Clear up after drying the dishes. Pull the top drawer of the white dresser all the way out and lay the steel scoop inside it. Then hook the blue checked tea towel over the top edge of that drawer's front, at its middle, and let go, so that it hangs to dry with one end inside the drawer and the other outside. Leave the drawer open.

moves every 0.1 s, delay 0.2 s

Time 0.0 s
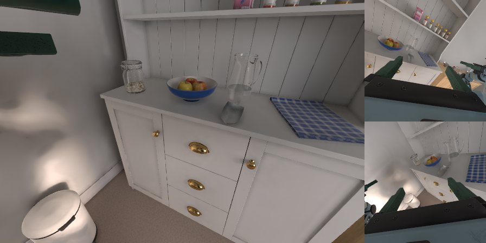C531 R576500277455528585589522540110e648541252 L477500283570507571570474434110e391556247

hold
R498500509500498502500
R494500524500494505500
R491501539500489507500
R488501548500487509500
R485502552501486511500
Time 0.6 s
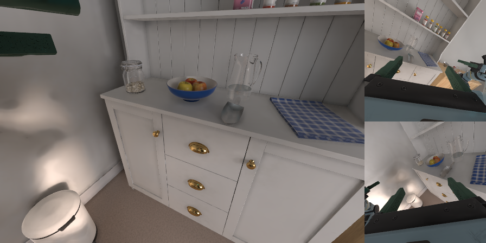C531 R574500284448526582585526546110e647545255 L477500283570507571570474434110e391556247

R482503553501486512500
R479506552501487513500
R477508550501489514500
R474511548502490515500e476534520
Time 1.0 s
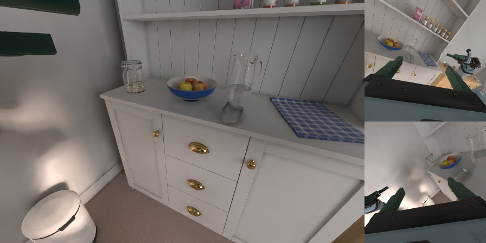C531 R567501306429516568568538562110e641560266 L477500283570507571570474434110e391556247

R471514546502491516500
R468518542501492516500
R467521538501494516500
R465525534501496517500
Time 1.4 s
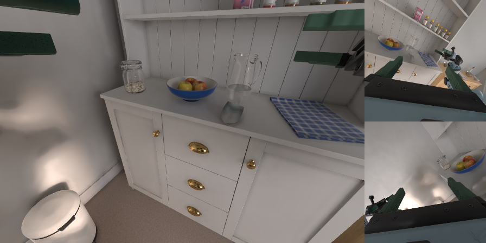C531 R555506326418497557548550572110e631574274 L477500283570507571570474434110e391556247

R464529530501498517494
R465534525500500516500e455547498
R466537521500501516470
R467539517500502516500
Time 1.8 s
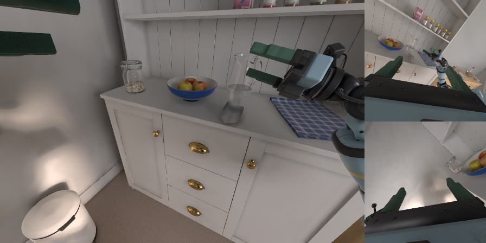C531 R541518339418476552531559575104e616591278 L477500283570507571570474434110e391556247

R469542515499504516500
R471545512498506515500
R474547510497507515500
R477549508497508514500
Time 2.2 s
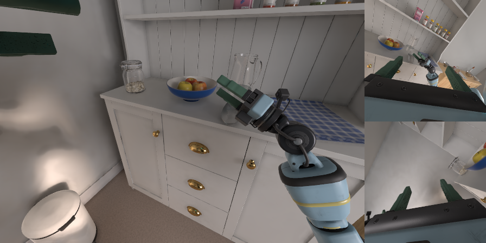C531 R528535347429458556519566573075e596611272 L477500283570507571570474434110e391556247

R480551508496509514500e485517472
R485552508495511514500e507506484
R489555508494512513500e514500493
R493557508494513512500e501503493
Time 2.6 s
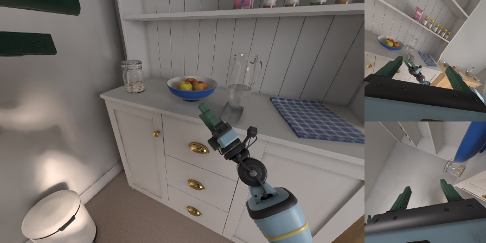C531 R518555350447447566512573568075e583622259 L477500283570507571570474434110e391556247

R495556505494513512500
R497555505493513512500
R500554505493513511500
R502555506492514510500
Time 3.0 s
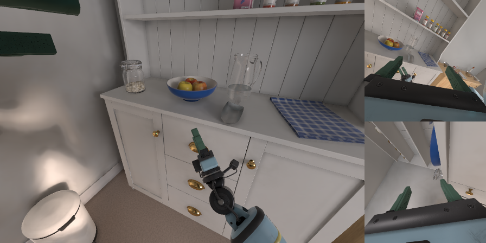C531 R515579353470447579510581558075e583623255 L477500283570507571570474434110e391556247

R505555506492514510500
R506553506491514509500
R508550506491514508500
R508542505492512507500
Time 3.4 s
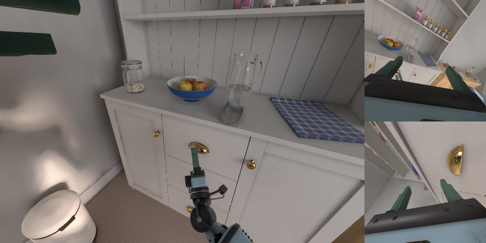C531 R516603355494453588507588547075e572626250 L477500283570507571570474434110e391556247

R507532504494509505500
R504520503496506503500
R502508501
hold
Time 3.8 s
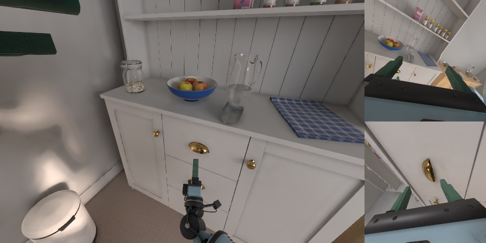C531 R518619357511462592506593537075e561626249 L477500283570507571570474434110e391556247

hold
R500499502500500500489
R500495511501500500500
R501490521502500500483
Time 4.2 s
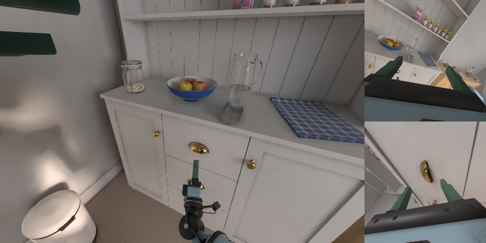C531 R519621357514464592506593536074e560626249 L477500283570507571570474434110e391556247

R501488526502501500500
R501489525501501500497
R501490520
R501493515
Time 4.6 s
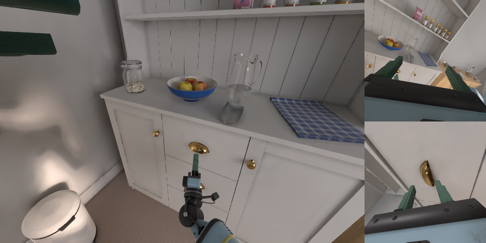C531 R519617366514462591506592538048e558624256 L477500283570507571570474434110e391556247

R502495512500500500500
R502495511
R502495511
R502495511
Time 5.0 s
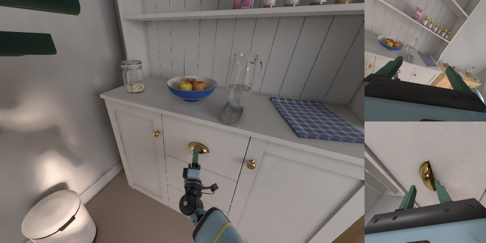C531 R519614372514461591506592538048e557621262 L477500283570507571570474434110e391556247

R501497507
hold
R500499502501500500460
R500499502501500500460
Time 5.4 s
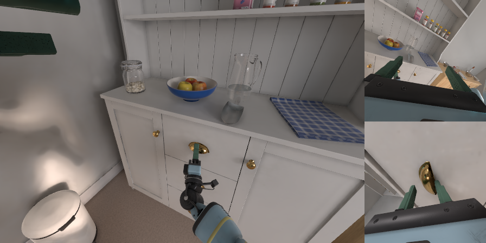C531 R519613375514462591506592538048e557619265 L477500283570507571570474434110e391556247

R500499501501500500460
R500498500500500500468
hold
hold
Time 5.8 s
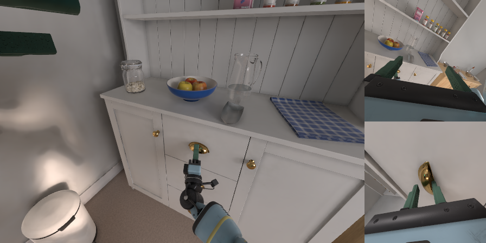C531 R519613376514461591507592538032e556619265 L477500283570507571570474434110e391556247

R496498493
R489499480e495508483
R481499466501499501500e493512472
R475499455
R472500451
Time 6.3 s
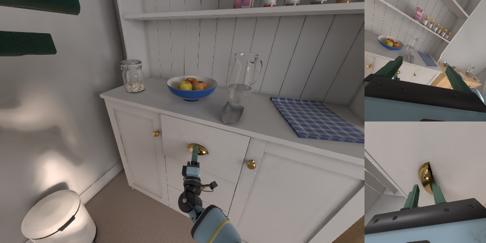C531 R517613371515461591507592538032e556620262 L477500283570507571570473434110e391556246

R472500452
R472500452501498502500
R472501452
R471501452
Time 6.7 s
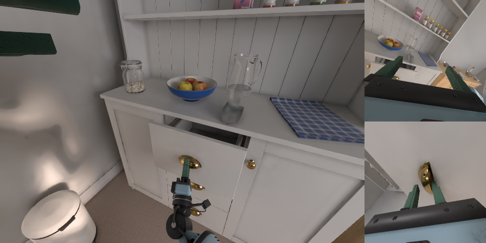C531 R508613352515461591508592538032e552625248 L477500283570507571570474434110e391556247

R471501452
R471502452
R471502452
R472502453e496500484
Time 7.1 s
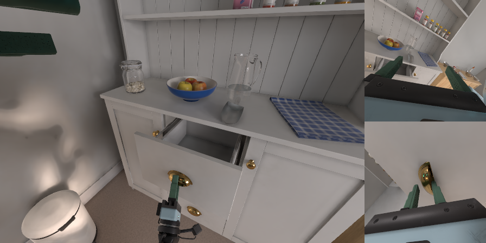C531 R498612333515461591508592538032e549627235 L477500283570507571570474434110e391556247

R473502455e500500494
R476502461501498502500e499500497
R481503470e498499500
R485503478e498499501
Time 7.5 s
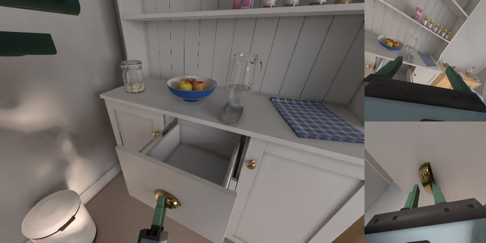C531 R488612314515461591508592538032e548628228 L477500283570507571570474434110e391556247

R488503483e497499502
R489503485e498500504
R489503485e497499504
R491503488e497499502
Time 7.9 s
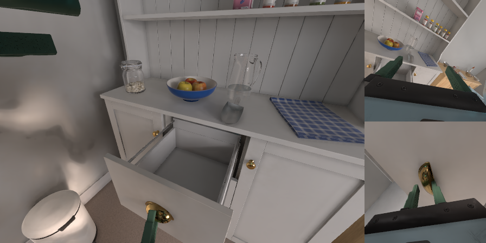C531 R484612305515461591508592538032e547627227 L477500283570507571570474434110e391556247

R491503489
hold
hold
hold
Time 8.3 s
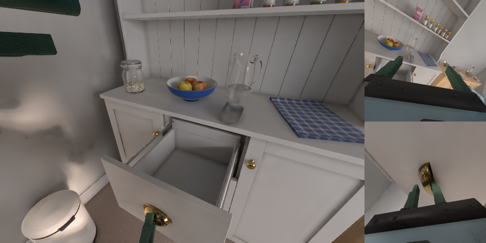C531 R483612303516461591508592538032e547627228 L477500283570507571570474434110e390556246

R491503489500497502517
hold
hold
hold
R501504494500499501500
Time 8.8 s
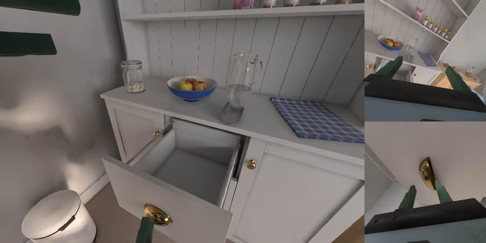C531 R481613301514461591507592538049e547627228 L477500283570507571570474434110e391556247

R499508481500498500500
R499511472500494500500e514504492
R502511471500489500500
R505510476500488500500
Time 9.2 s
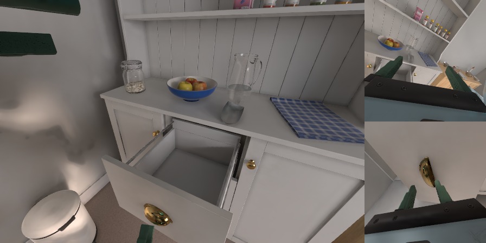C531 R480615296512461591505592538049e547627226 L477500283570507571570474434110e391556247

R504508481500489500500
R502504488500493500500
hold
R500500499
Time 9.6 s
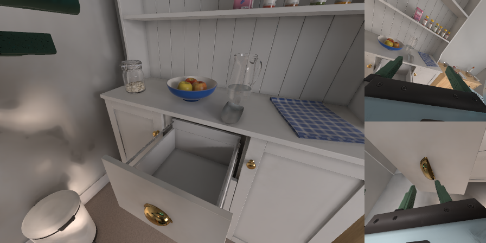C531 R482618286497461592499592539049e558630223 L477500283570507571570474434110e391556247

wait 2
R500499500 L500499500
R500495500e500495501 L500495499e496491495
R500489501e500490501 L500489499e493483491
R500484501e500485501 L500484499e493478490
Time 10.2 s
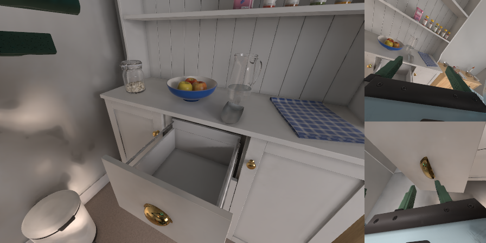C531 R482618285496461592498592539049e560630222 L477499283570507571570474434110e391556247

R500480500e501482500 L500480500500500500500e494476491
R500476500501500500500e501480500 L501476499e496472492
R500473500e501480499 L501474499e497470493
R500476500e501480499 L500476500e497474493
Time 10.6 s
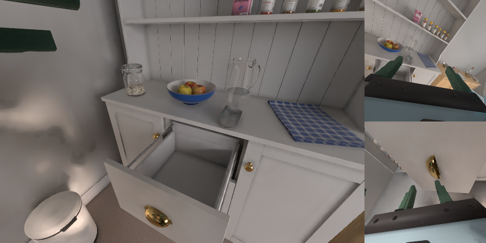C531 R481617287496461592498592539049e559630224 L477499285570507571570474434110e388553245

R500480500e500480500 L500479500e498478494
R500478501e500480500 L500478500501500500500e498477494
R500479501e500480500 L500479500e498477494
R500479500e500480500 L500479499e498477494
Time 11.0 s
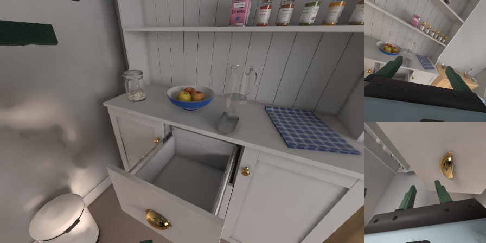C531 R481616290496460592498592540049e559631227 L476497287570507571570474434110e386551244

R499480500e500480500 L500480499e499478495
R500478500e500480500 L500478500e499477495
R500479500e500479500 L500479500e499478495
R500478500e500478501 L500479500e499477494
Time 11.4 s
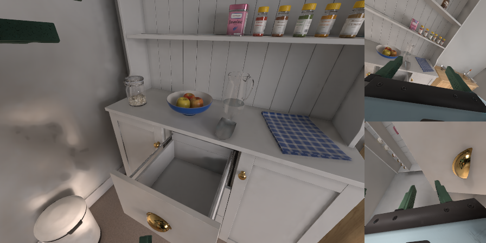C531 R480616292496460592498592540049e558631229 L476497289570506571570474434110e385550244

R500478501e500478501 L500478499e499476493
R500479501e500478500 L500479499e499477493
R500480500501500500500e500478500 L500480500e499478493
R500478500e500477500 L500478500e500477492
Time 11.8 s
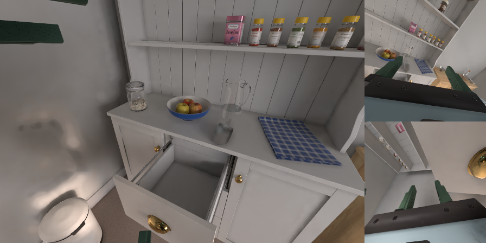C531 R479616295496460592498592540049e557632232 L475497292570506571570474433110e383549245

R500479500e500476500 L500479499e500477491
R501479500e500475500 L500479499e500477490
R501480500e500475499 L500480500e500477489
R501480501e499475499 L500480501e500477488
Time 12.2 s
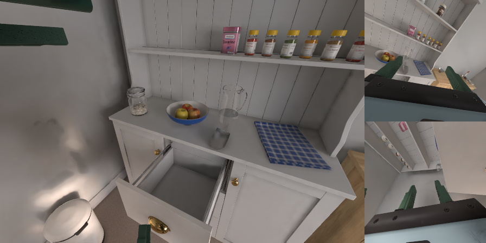C531 R477617300496459591498591541049e556632236 L474499296570506571570474433110e382550246

R500483500499500500500e499475499 L499483502e500479486
R500488499e498475498 L499489502e500483484
R500494499499500500500e498482498 L499495503499500500500e500489488
R501501499e499492498 L499500504e500496494
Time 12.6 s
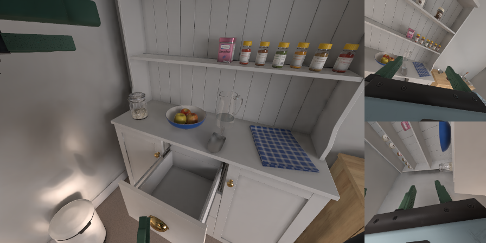C531 R475620306496460591498591540049e553633243 L471501302570506571570474433110e380551247

R501503499499500499500 L499503503
hold
hold
hold
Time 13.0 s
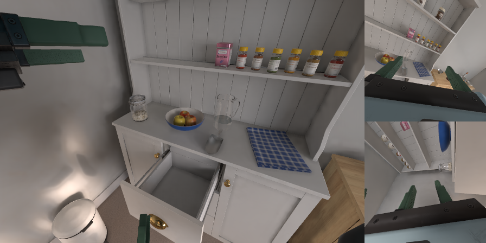C531 R474625309496461592498592539049e552633246 L470506308570507571570473434110e378554247

R504492512497498498500
R510486523494495494500
R516483532492493491500
R519482537491492489500
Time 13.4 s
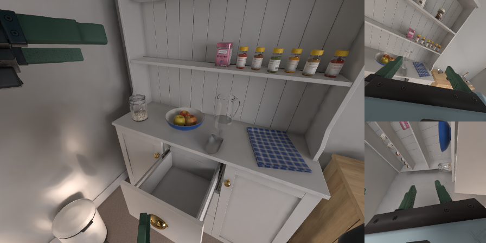C531 R475623311494463593499593537049e554633246 L470505308570507571570474434110e379554248

R522483540490493488500
R524487541490494487500
R526492541490496486500e529493520
R529495542490497486500e528490526
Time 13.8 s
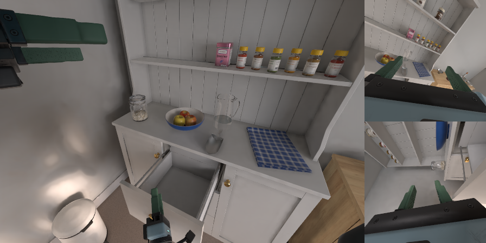C531 R483616327480477595510596525049e568633251 L470505307570507571570474434110e378554248

R531498543489498486500e528487529
R532502543488498486500e528484532
R533503542488499487500e529479535
R535504542488499487540
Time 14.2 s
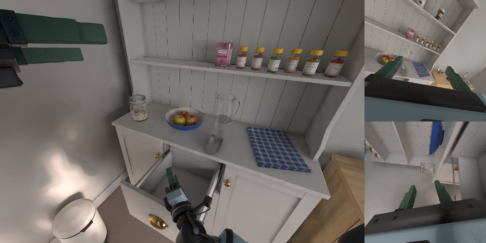C531 R495614345471497596529595512049e580629261 L470505308570507571570474434110e378554248

R536503543488499487540
R535504541488499487540
R534503540487498487537 L500500500
R534502539487498487500
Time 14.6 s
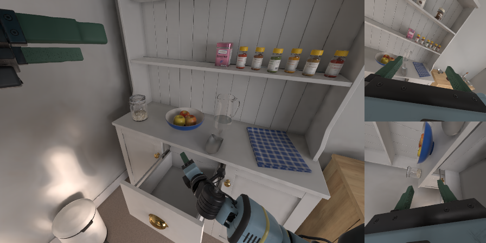C531 R507615360470516594545589499061e593619276 L470505308570507571570474434110e378554248

R534501537487498488500
R533501535487498488500
R532498533487498488500
R530498531487498488500
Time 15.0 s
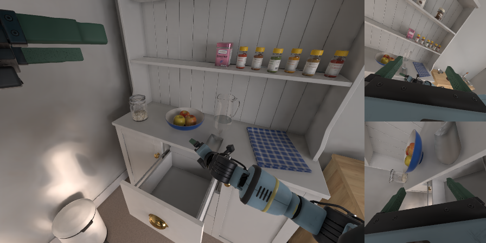C531 R521617377472538588562577486105e602604289 L470505308570507571570474434110e378554248

R528497529488498488500
R527497528488498487500
R525496525487499487500
R523494523487499488500
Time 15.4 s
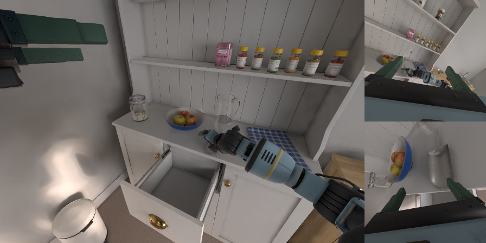C531 R535617393479560577578558475105e603591299 L470505308570507571570474434110e378554248

R521493519487500488500
R519492516488501488500
R515492513488501488500
R512492510489501489500
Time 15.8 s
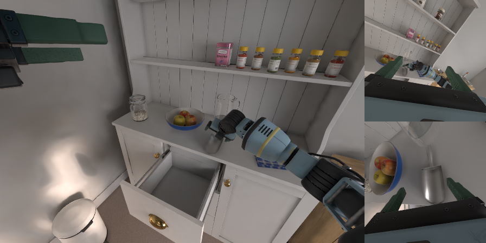C531 R545616404492577564587537468105e596581307 L470505308570507571570474434110e378554248

R509493506491502491500
R506494503493502493500
R503497501
hold
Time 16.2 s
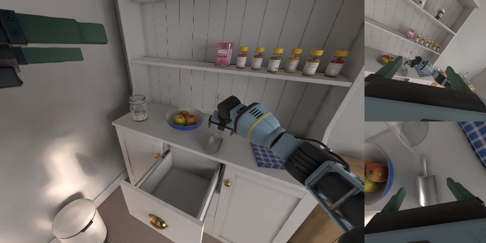C531 R550613408506586550591516462105e586573314 L470505308570507571570474434110e378554248

R501500500
hold
hold
hold
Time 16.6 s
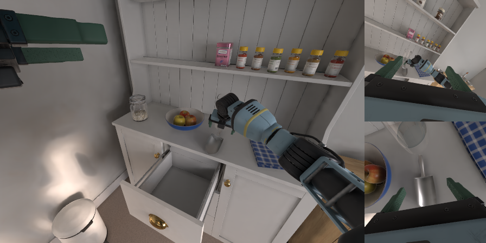C531 R551612409509587548591512461105e583571315 L470505308570507571570474434110e378554248

R498511505
R496522509501500499500
R494528511502500499500
R495526511
R497522508
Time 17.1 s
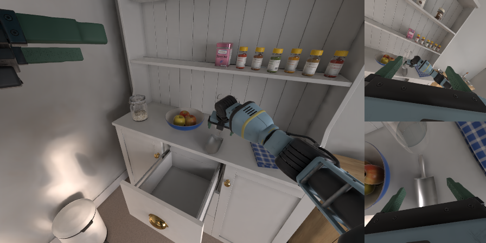C531 R550617411509587548591512461105e580573315 L470505308570507571570474434110e378554248

R499516506501499500500
R500513505
R500513505501500500500
R501512505
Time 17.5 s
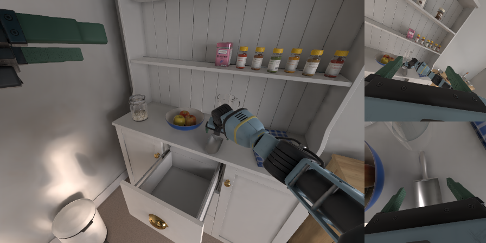C531 R549626414509586549591512462105e573574316 L470505308570507571570474434110e378554248

R501511504
R501506503
hold
R500500500
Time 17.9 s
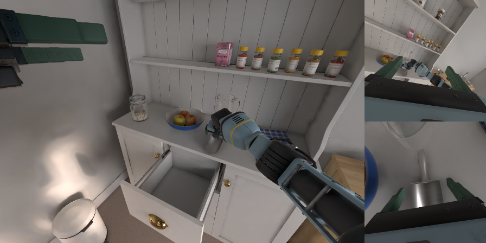C531 R549632416509586550591513462105e568574316 L470505308570507571570474434110e378554248

R500500499500500500460
R500501500500500499460
R501500500500500500460
R500500500500500500500
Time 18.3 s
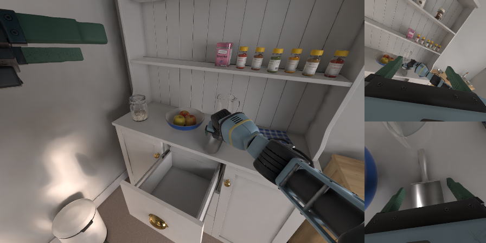C531 R549632416509586550591513462105e567574316 L470505308570507571570474434110e378554248

hold
hold
R500499500500500500460
R500499500500500500460
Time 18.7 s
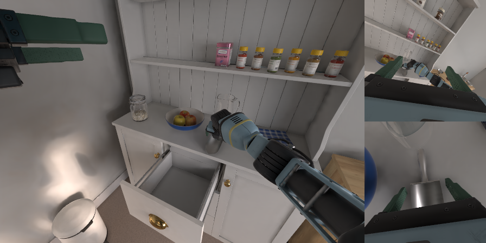C531 R549633416509586550592512462091e567574316 L470505308570507571570474434110e378554248

R500500500500500500490
R500500500500500500490
R499498499500500500490
R497490497
R496483493
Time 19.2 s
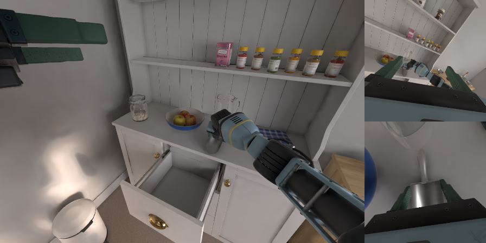C531 R549633416509586550592512462073e567574316 L470505308570507571570474434110e378554248

R496480492
R497482492
R498489496
hold
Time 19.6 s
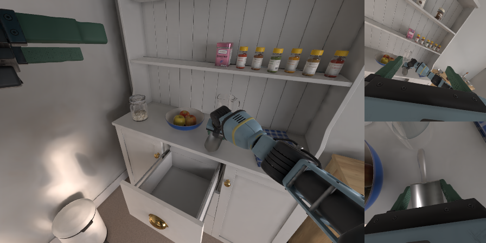C531 R548626414510586550592512462073e573575315 L470505308570507571570474434110e378554248

hold
hold
R490501489499496500500
R479503476498492499500
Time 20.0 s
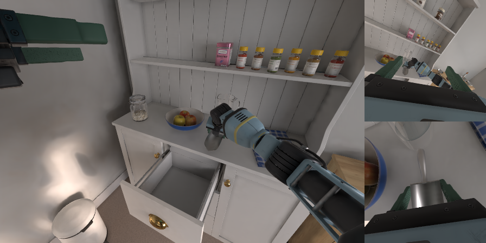C531 R547624413510586550591512461073e575575315 L470505308570507571570474434110e378554247

R470503467499488499500
R464500463500485499500e522511492
R460498460500483499500
R458499460500483499500
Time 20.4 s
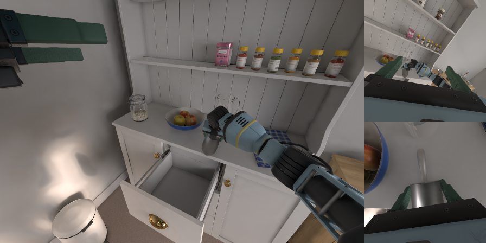C531 R540624404505586550595511471073e581579313 L470505308570507571570474434110e378554247

R457502462501483500500
R457508463501483500500
R461518466501484499500
R465529470500486499500
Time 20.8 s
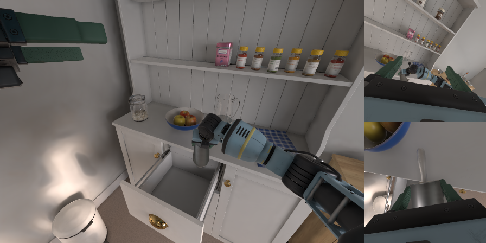C531 R522623387493585552599510495073e586583310 L470505307570507571570474434110e378554248

R471539476498490499500
R478546482497494499500
R486552488496497499500
R492554493495499499500
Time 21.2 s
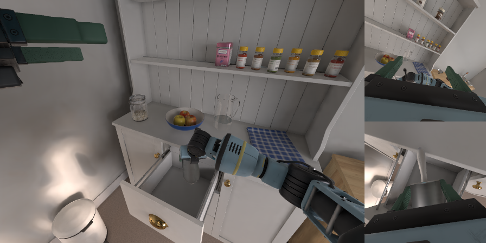C531 R507634374484586549598509515073e583589308 L470505307570507571570474434110e378554248

R496555497495501499500
R499555498495502499500
R502553500495503499500
R503552501495504499500
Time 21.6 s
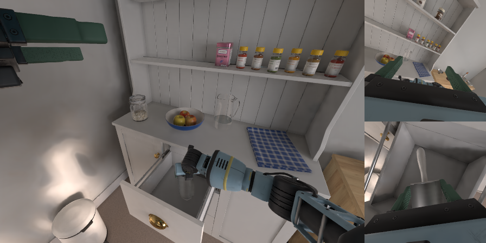C531 R503658370485589542598509517073e575597305 L470505307570507571570474434110e378553248

R503545502496503499500
R502537501497502500500
R501529501
R501523500
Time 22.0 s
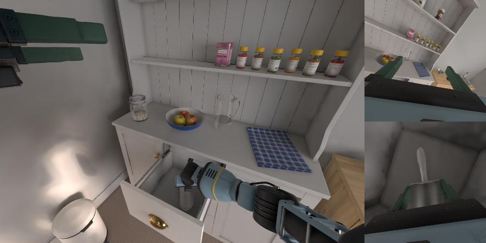C531 R503680370488592536599508512073e564602302 L470505307570507571570474434110e378553247

R500517501
R500513501
R500510501
R501509500
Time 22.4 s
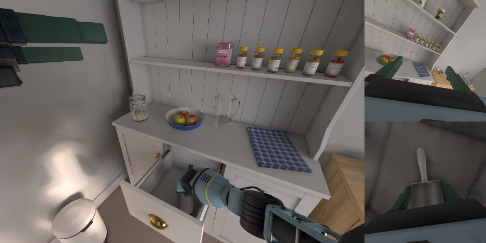C531 R503691371488593535599509511073e554604299 L470505307570507571570474434110e378553248

R500506500
hold
hold
hold
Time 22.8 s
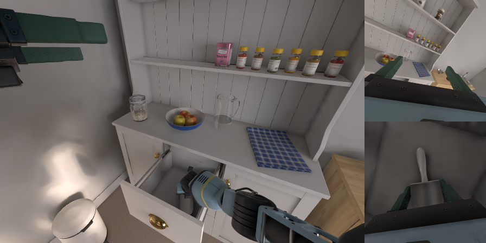C531 R503695371488593535599509511073e549603299 L470505307570507571570474434110e378554248

R501504499500500499526
hold
hold
hold
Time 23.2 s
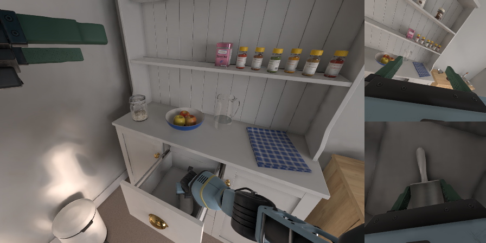C531 R503695371488593535599508511077e549604299 L470505308570507571570474434110e378554248

R500497500
R499486499
R500473499499500500500
R503460499
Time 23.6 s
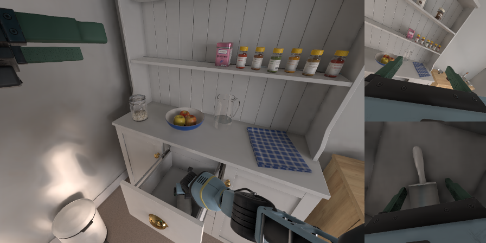C531 R503695371488593535599508511099e549604299 L470505307570507571570474434110e378553248

R505452499500499501500
R508449499502499501500
R512448499502499500500
R515449499502499500500
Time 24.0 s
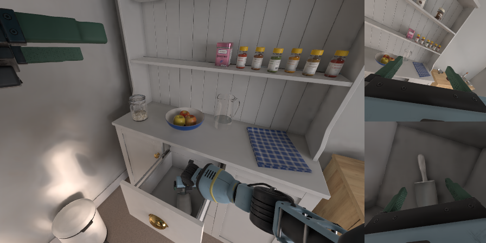C531 R504679371488593535599509511099e565602302 L470505307570507571570474434110e378554248

R518449500502499500500e534480507
R522452501502499499500
R525453502
R530456503501501498500
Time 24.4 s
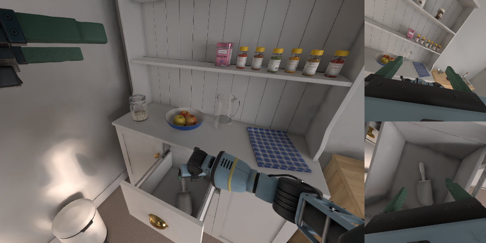C531 R511657370487591539599508513099e581596305 L470505307570507571570474434110e378554248

R534458504501502498500
R538463504500503497500
R543467505499504497500
R547473506499504496500
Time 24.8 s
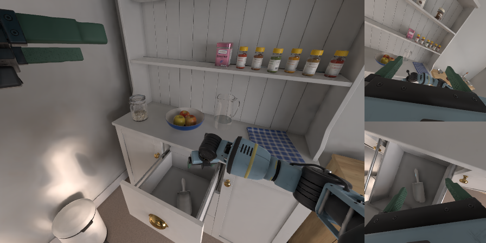C531 R524637372490590542599505512099e594587305 L470505308570507571570474434110e378554248

R550479506499505496511
R552484504499506497500
R553488504499506497500
R554491503499507497500
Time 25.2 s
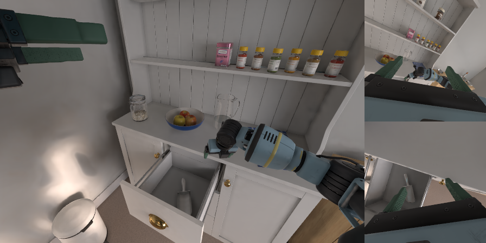C531 R544625374498591541600500506103e606580303 L470505308570507571570474434110e378554248

R555493501498507498500
R555495500498507498500
R555495499499507499500
R554495497499506500500
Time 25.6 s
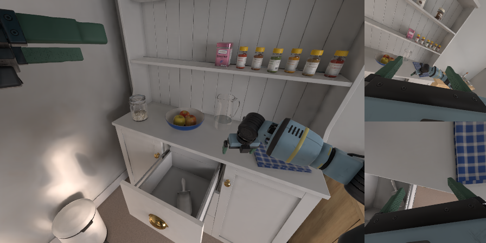C531 R567621376505592540600496497110e617574297 L470505308570507571570474434110e378554248

R554494495499506500500
R553493494499506501500
R552491492500506502500
R550490491500506503500
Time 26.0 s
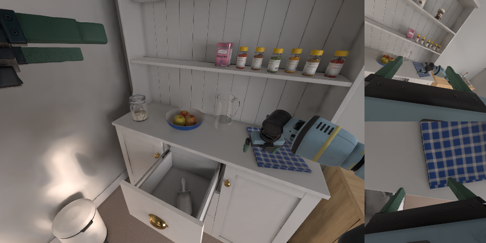C531 R591619375510592537599495487110e627569289 L470505308570507571570474434110e378554248

R546489490500505503500
R537491492500504503500
R526493494500502502500
R514497496500501501500
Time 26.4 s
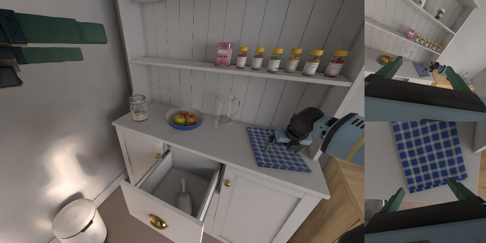C531 R612615372510593536598498479110e636562280 L470505308570507571570474434110e378554248

hold
R500500500
hold
R500502501
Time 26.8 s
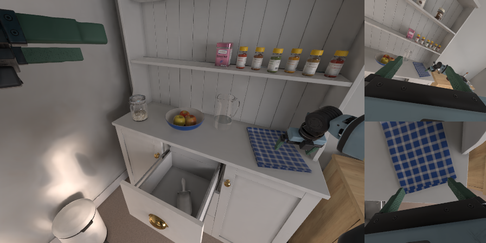C531 R619613370508593536597500477110e638559276 L470505308570507571570474434110e378554248

R501513506500498500500
R502525511500497500500
R503533514499496500500
R504534515500495499500
R503528512500496499500
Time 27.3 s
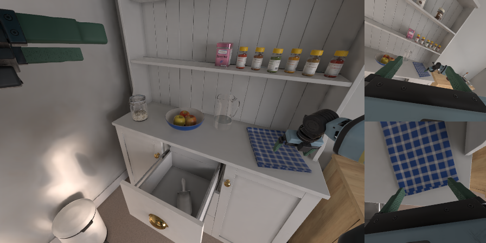C531 R619619373507593536598500479110e637561278 L470505308570507571570474434110e378554248

R502520507
R501515504500499500500
R500513502
R500511501
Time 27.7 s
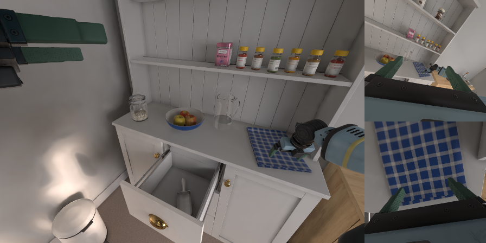C531 R621631377506593535599500484110e633568282 L470505307570507571570474434110e378554247

R500510500
R500506500
R500502500
hold
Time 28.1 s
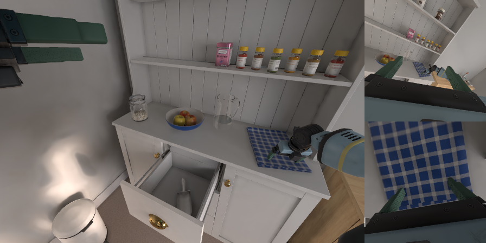C531 R621636378506593535599500485110e631570283 L470505308570507571570474434110e378554248

hold
R500503500
R500506500500500500488
R500506499
R500505499500500500490
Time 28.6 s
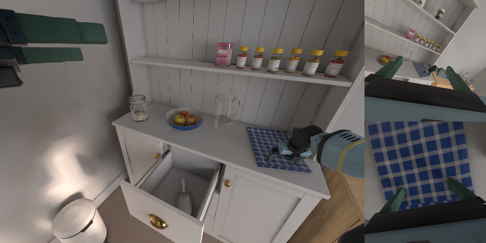C531 R621637378505593535599500485110e631570283 L470505308570507571570474434110e378554248

R500505498500500500490
R500505498499500499490
R500505498499500499490
R500505498499500500490
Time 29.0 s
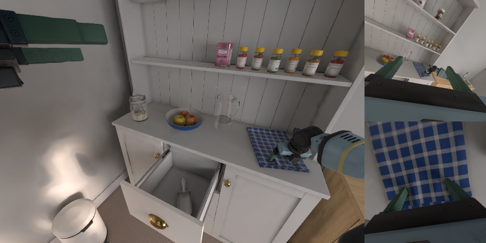C531 R621637378505593536599500485090e632570283 L470505308570507571570474434110e379554248

R500505497499500500490
R500505497499500500490
R500505497499499500490
R500505498499500500490
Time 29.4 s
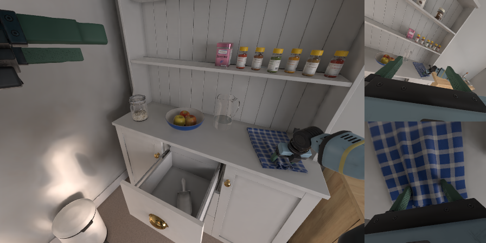C531 R621637377505593536599500485071e632570283 L470505308570507571570474434110e379554248

R500505498499500500490
R500505498499500500490
R500505497499500500490
R500505497499500500490
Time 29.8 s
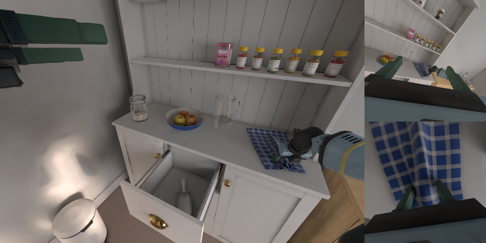C531 R621637377505593536599500485051e632570282 L470505308570507571570474434110e379554248

R500505498499500500490
R500505498499500500490
R500505498499500500490
R500505497499500500490
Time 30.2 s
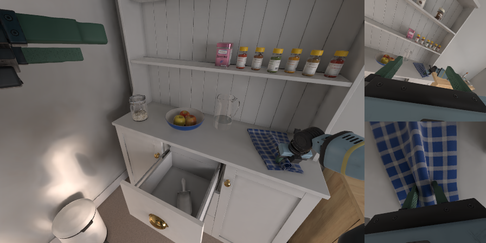C531 R621637376505593536599500485032e633569282 L470505308570507571570474434110e379554248

R499505497499500500490
R499505497499500500490
R499505497499500500491
R500503497499500500492
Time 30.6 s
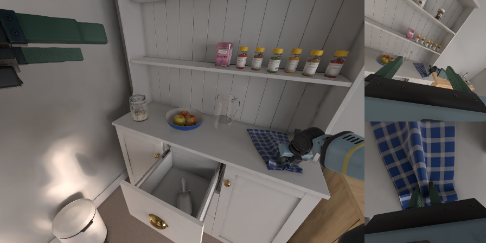C531 R620637375506593536599500485017e633569281 L470505308570507571570474434110e379554248

R500494498499500500492
R499484498499500500493
R494476496499502500500
R487472494499504501494
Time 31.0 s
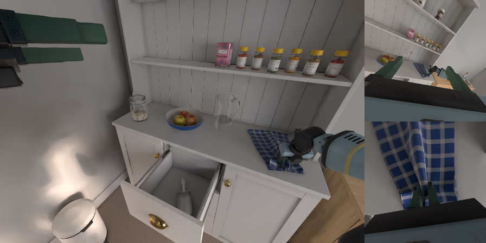C531 R620635375506593536599500485014e634568281 L470505307570507571570474434110e378554247

R479468490498505502494
R475465485498507502495
R473461481498507501495
R474459479497507501495e503485499
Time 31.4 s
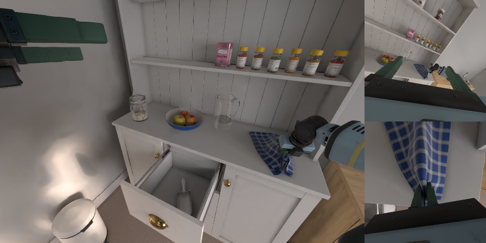C531 R614622371506594534598501479009e635564280 L470505307570507571570474434110e378553248

R474458479497507502500e502488500
R474459479498507502500e501492500
R474459479498507502500
R473458479497507502500
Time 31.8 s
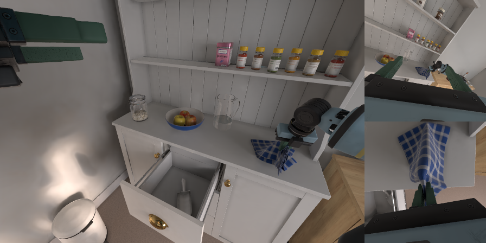C531 R603604362508595530595502469007e637558278 L470505307570507571570474434110e379553247

R470462480497506502500
R465465484498505502500
R457478492499503504500
R449490499500501505500
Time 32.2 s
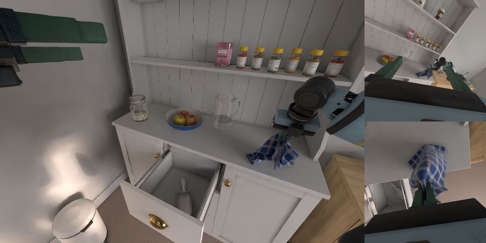C531 R591587353509596527591503459007e635557281 L470505307570507571570474434110e378553248

R446500503501499505500
R445502504501498505500
R445504505501498505500e473504525
R446504505502499505500e474498523
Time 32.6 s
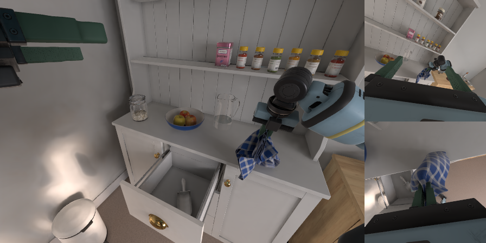C531 R570583352502596528591510459007e626561292 L470505307570507571570474434110e378553247

R446504505502499505500e470501523
R445504504501499504500e465506523
R445504505501499503500e462506522
R446505505501499503500
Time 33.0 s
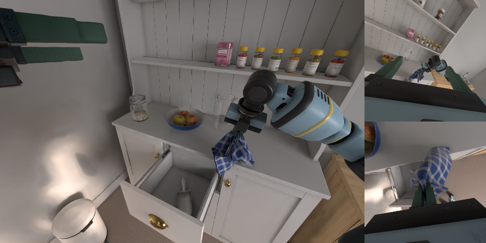C531 R546585354495596529591517461007e614562303 L470505307570507571570474434110e378554248

R447505504
R447504504501499502500
R447505504
R448505505501500501500
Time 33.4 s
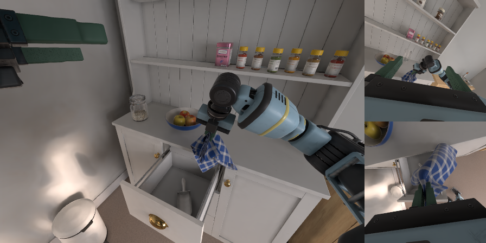C531 R523587356491595530590520462007e596565312 L470505308570507571570474434110e378554248

R450505505502500501500
R453505504
R462504503
R473503502
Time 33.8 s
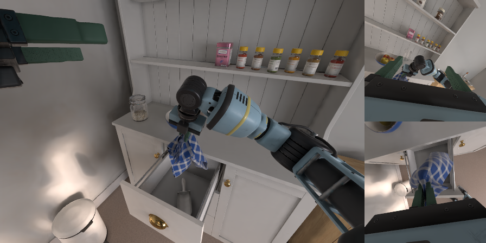C531 R501589357489595531590522463007e577565317 L470505308570507571570474434110e378554248

R486502501
hold
hold
hold
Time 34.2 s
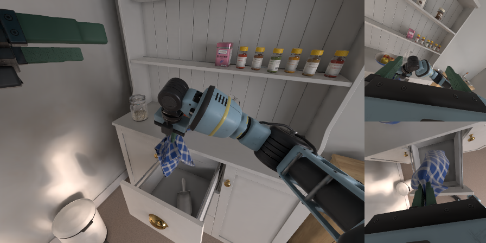C531 R491590358489595531590522463007e566565318 L470505308570507571570474434110e379554248

hold
hold
R500502499
R497512494
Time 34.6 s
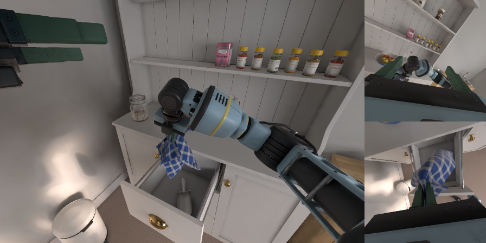C531 R491590358489594531590522463007e566565318 L470505308570507571570474434110e378554248

R494523488500500499500
R492532483500500498500
R490534481500500497500
R488534477500500497500
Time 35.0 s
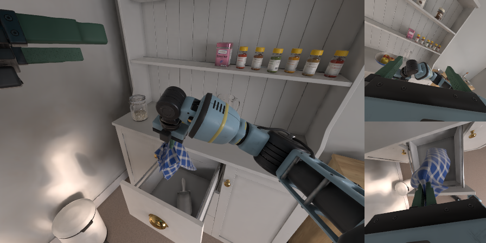C531 R489597355490595531590522463007e566568318 L470505308570507571570474434110e378554248

R486530473500500498500
R485525470500500498500
R484523468500500497500
R483521467
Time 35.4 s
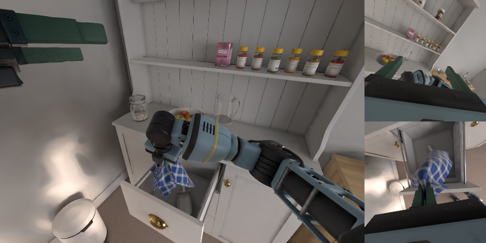C531 R484610344493595531591518463007e563575316 L470505308570507571570474434110e378554248

R482519466500500498500
R482519466e481509494
R482519466501500499500
R484523469501500499500
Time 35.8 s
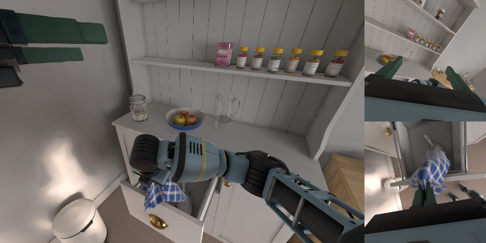C531 R476619329496595530592515463007e556581313 L470505308570507571570474434110e378554248

R486528472500500499500
R489533478
R492536484
R496535491
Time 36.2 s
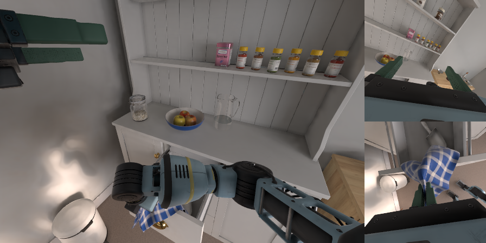C531 R470630316497595531592514463007e549587309 L470505308570507571570474434110e378554248

R499531496
R500527501500500500500
R501526503
R503525505
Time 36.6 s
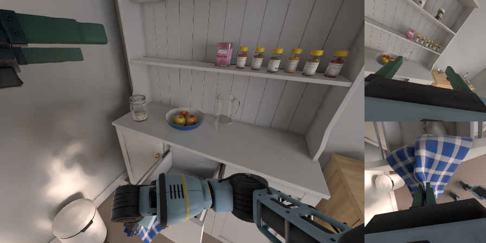C531 R468644313498595531592514463007e547593305 L470505308570507571570474434110e378554248

R504525505
R504523506
R503520505
R502513503
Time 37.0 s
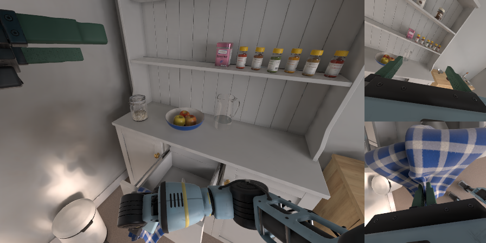C531 R469654315498595531592514463007e548597303 L470505308570507571570474434110e378554248

hold
hold
hold
R500500500500500500540
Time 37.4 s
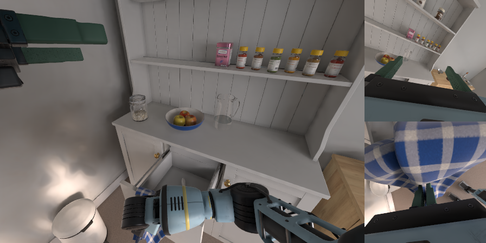C531 R469659316498595531592514463007e549599302 L470505308570507571570474434110e378554248

R500500500500500500540
R500500500500500500540
R500500500500500500540
R500500500500500500536
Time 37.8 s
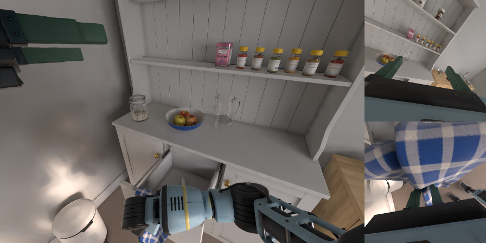C531 R469659316498595531592514463032e549599302 L470505308570507571570474434110e378554248

hold
hold
hold
R500499500
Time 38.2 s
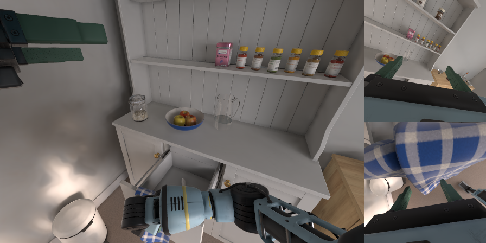C531 R469659316498595531592514463075e549599302 L470505308570507571570474434110e378554248

R498490497
R496478494
R496470491
R498469490
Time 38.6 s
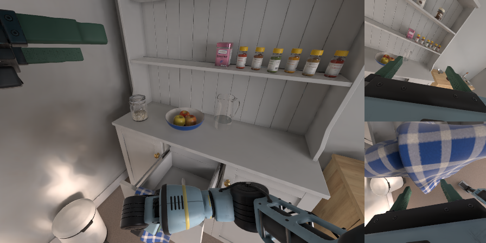C531 R469656315498595531592514463075e548599302 L470505308570507571570474434110e378554248

R504467491499499501500
R512465492498499502500
R523462493497498502500
R530461493497498503500
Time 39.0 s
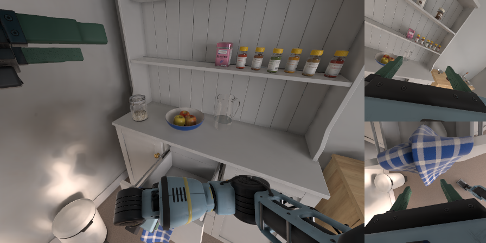C531 R470642311496595530592515464075e549595305 L470505308570507571570474434110e379554248

R535462494497498504500e538478516
R539463496496498504500e543468518
R542465498495498504500e547465515
R543468498495497504529e550474506
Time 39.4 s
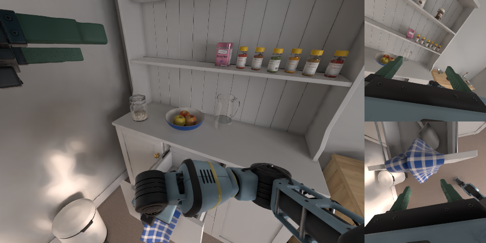C531 R483625309490596527592519466075e561589310 L470505307570507571570474434110e378554248

R545472500495497504500e554482497
R548475502495497504533
R549481504495498505500
R550485506496498505500
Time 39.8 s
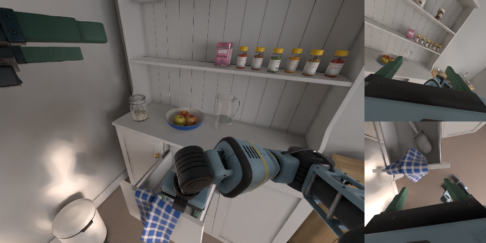C531 R503612309484597520593522469099e583577313 L470505307570507571570474434110e378554248

R550490508496497504500
R549494508496497504500
R540497508497498504500
R530499507498499503500
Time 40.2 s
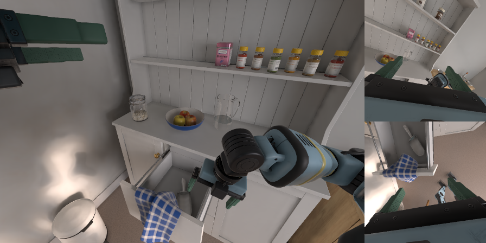C531 R524607312477596514592526472110e610571304 L470505308570507571570474434110e378554248

R517500504
R506500502499500500500
hold
hold
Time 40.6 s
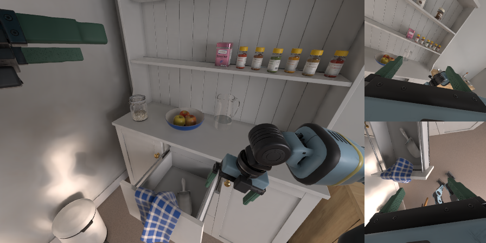C531 R535606314473596511592529473110e625566293 L470505308570507571570474434110e378554248

hold
hold
hold
hold
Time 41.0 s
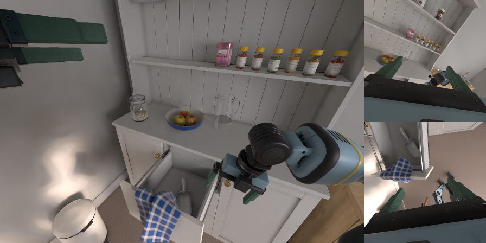C531 R535606314474596510592528473110e625566293 L470505308570507571570474434110e378554248

hold
hold
hold
hold
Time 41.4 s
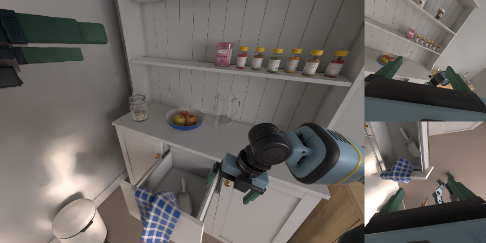C531 R535606314474596510592528473110e625566293 L470505308570507571570474434110e378554248

done
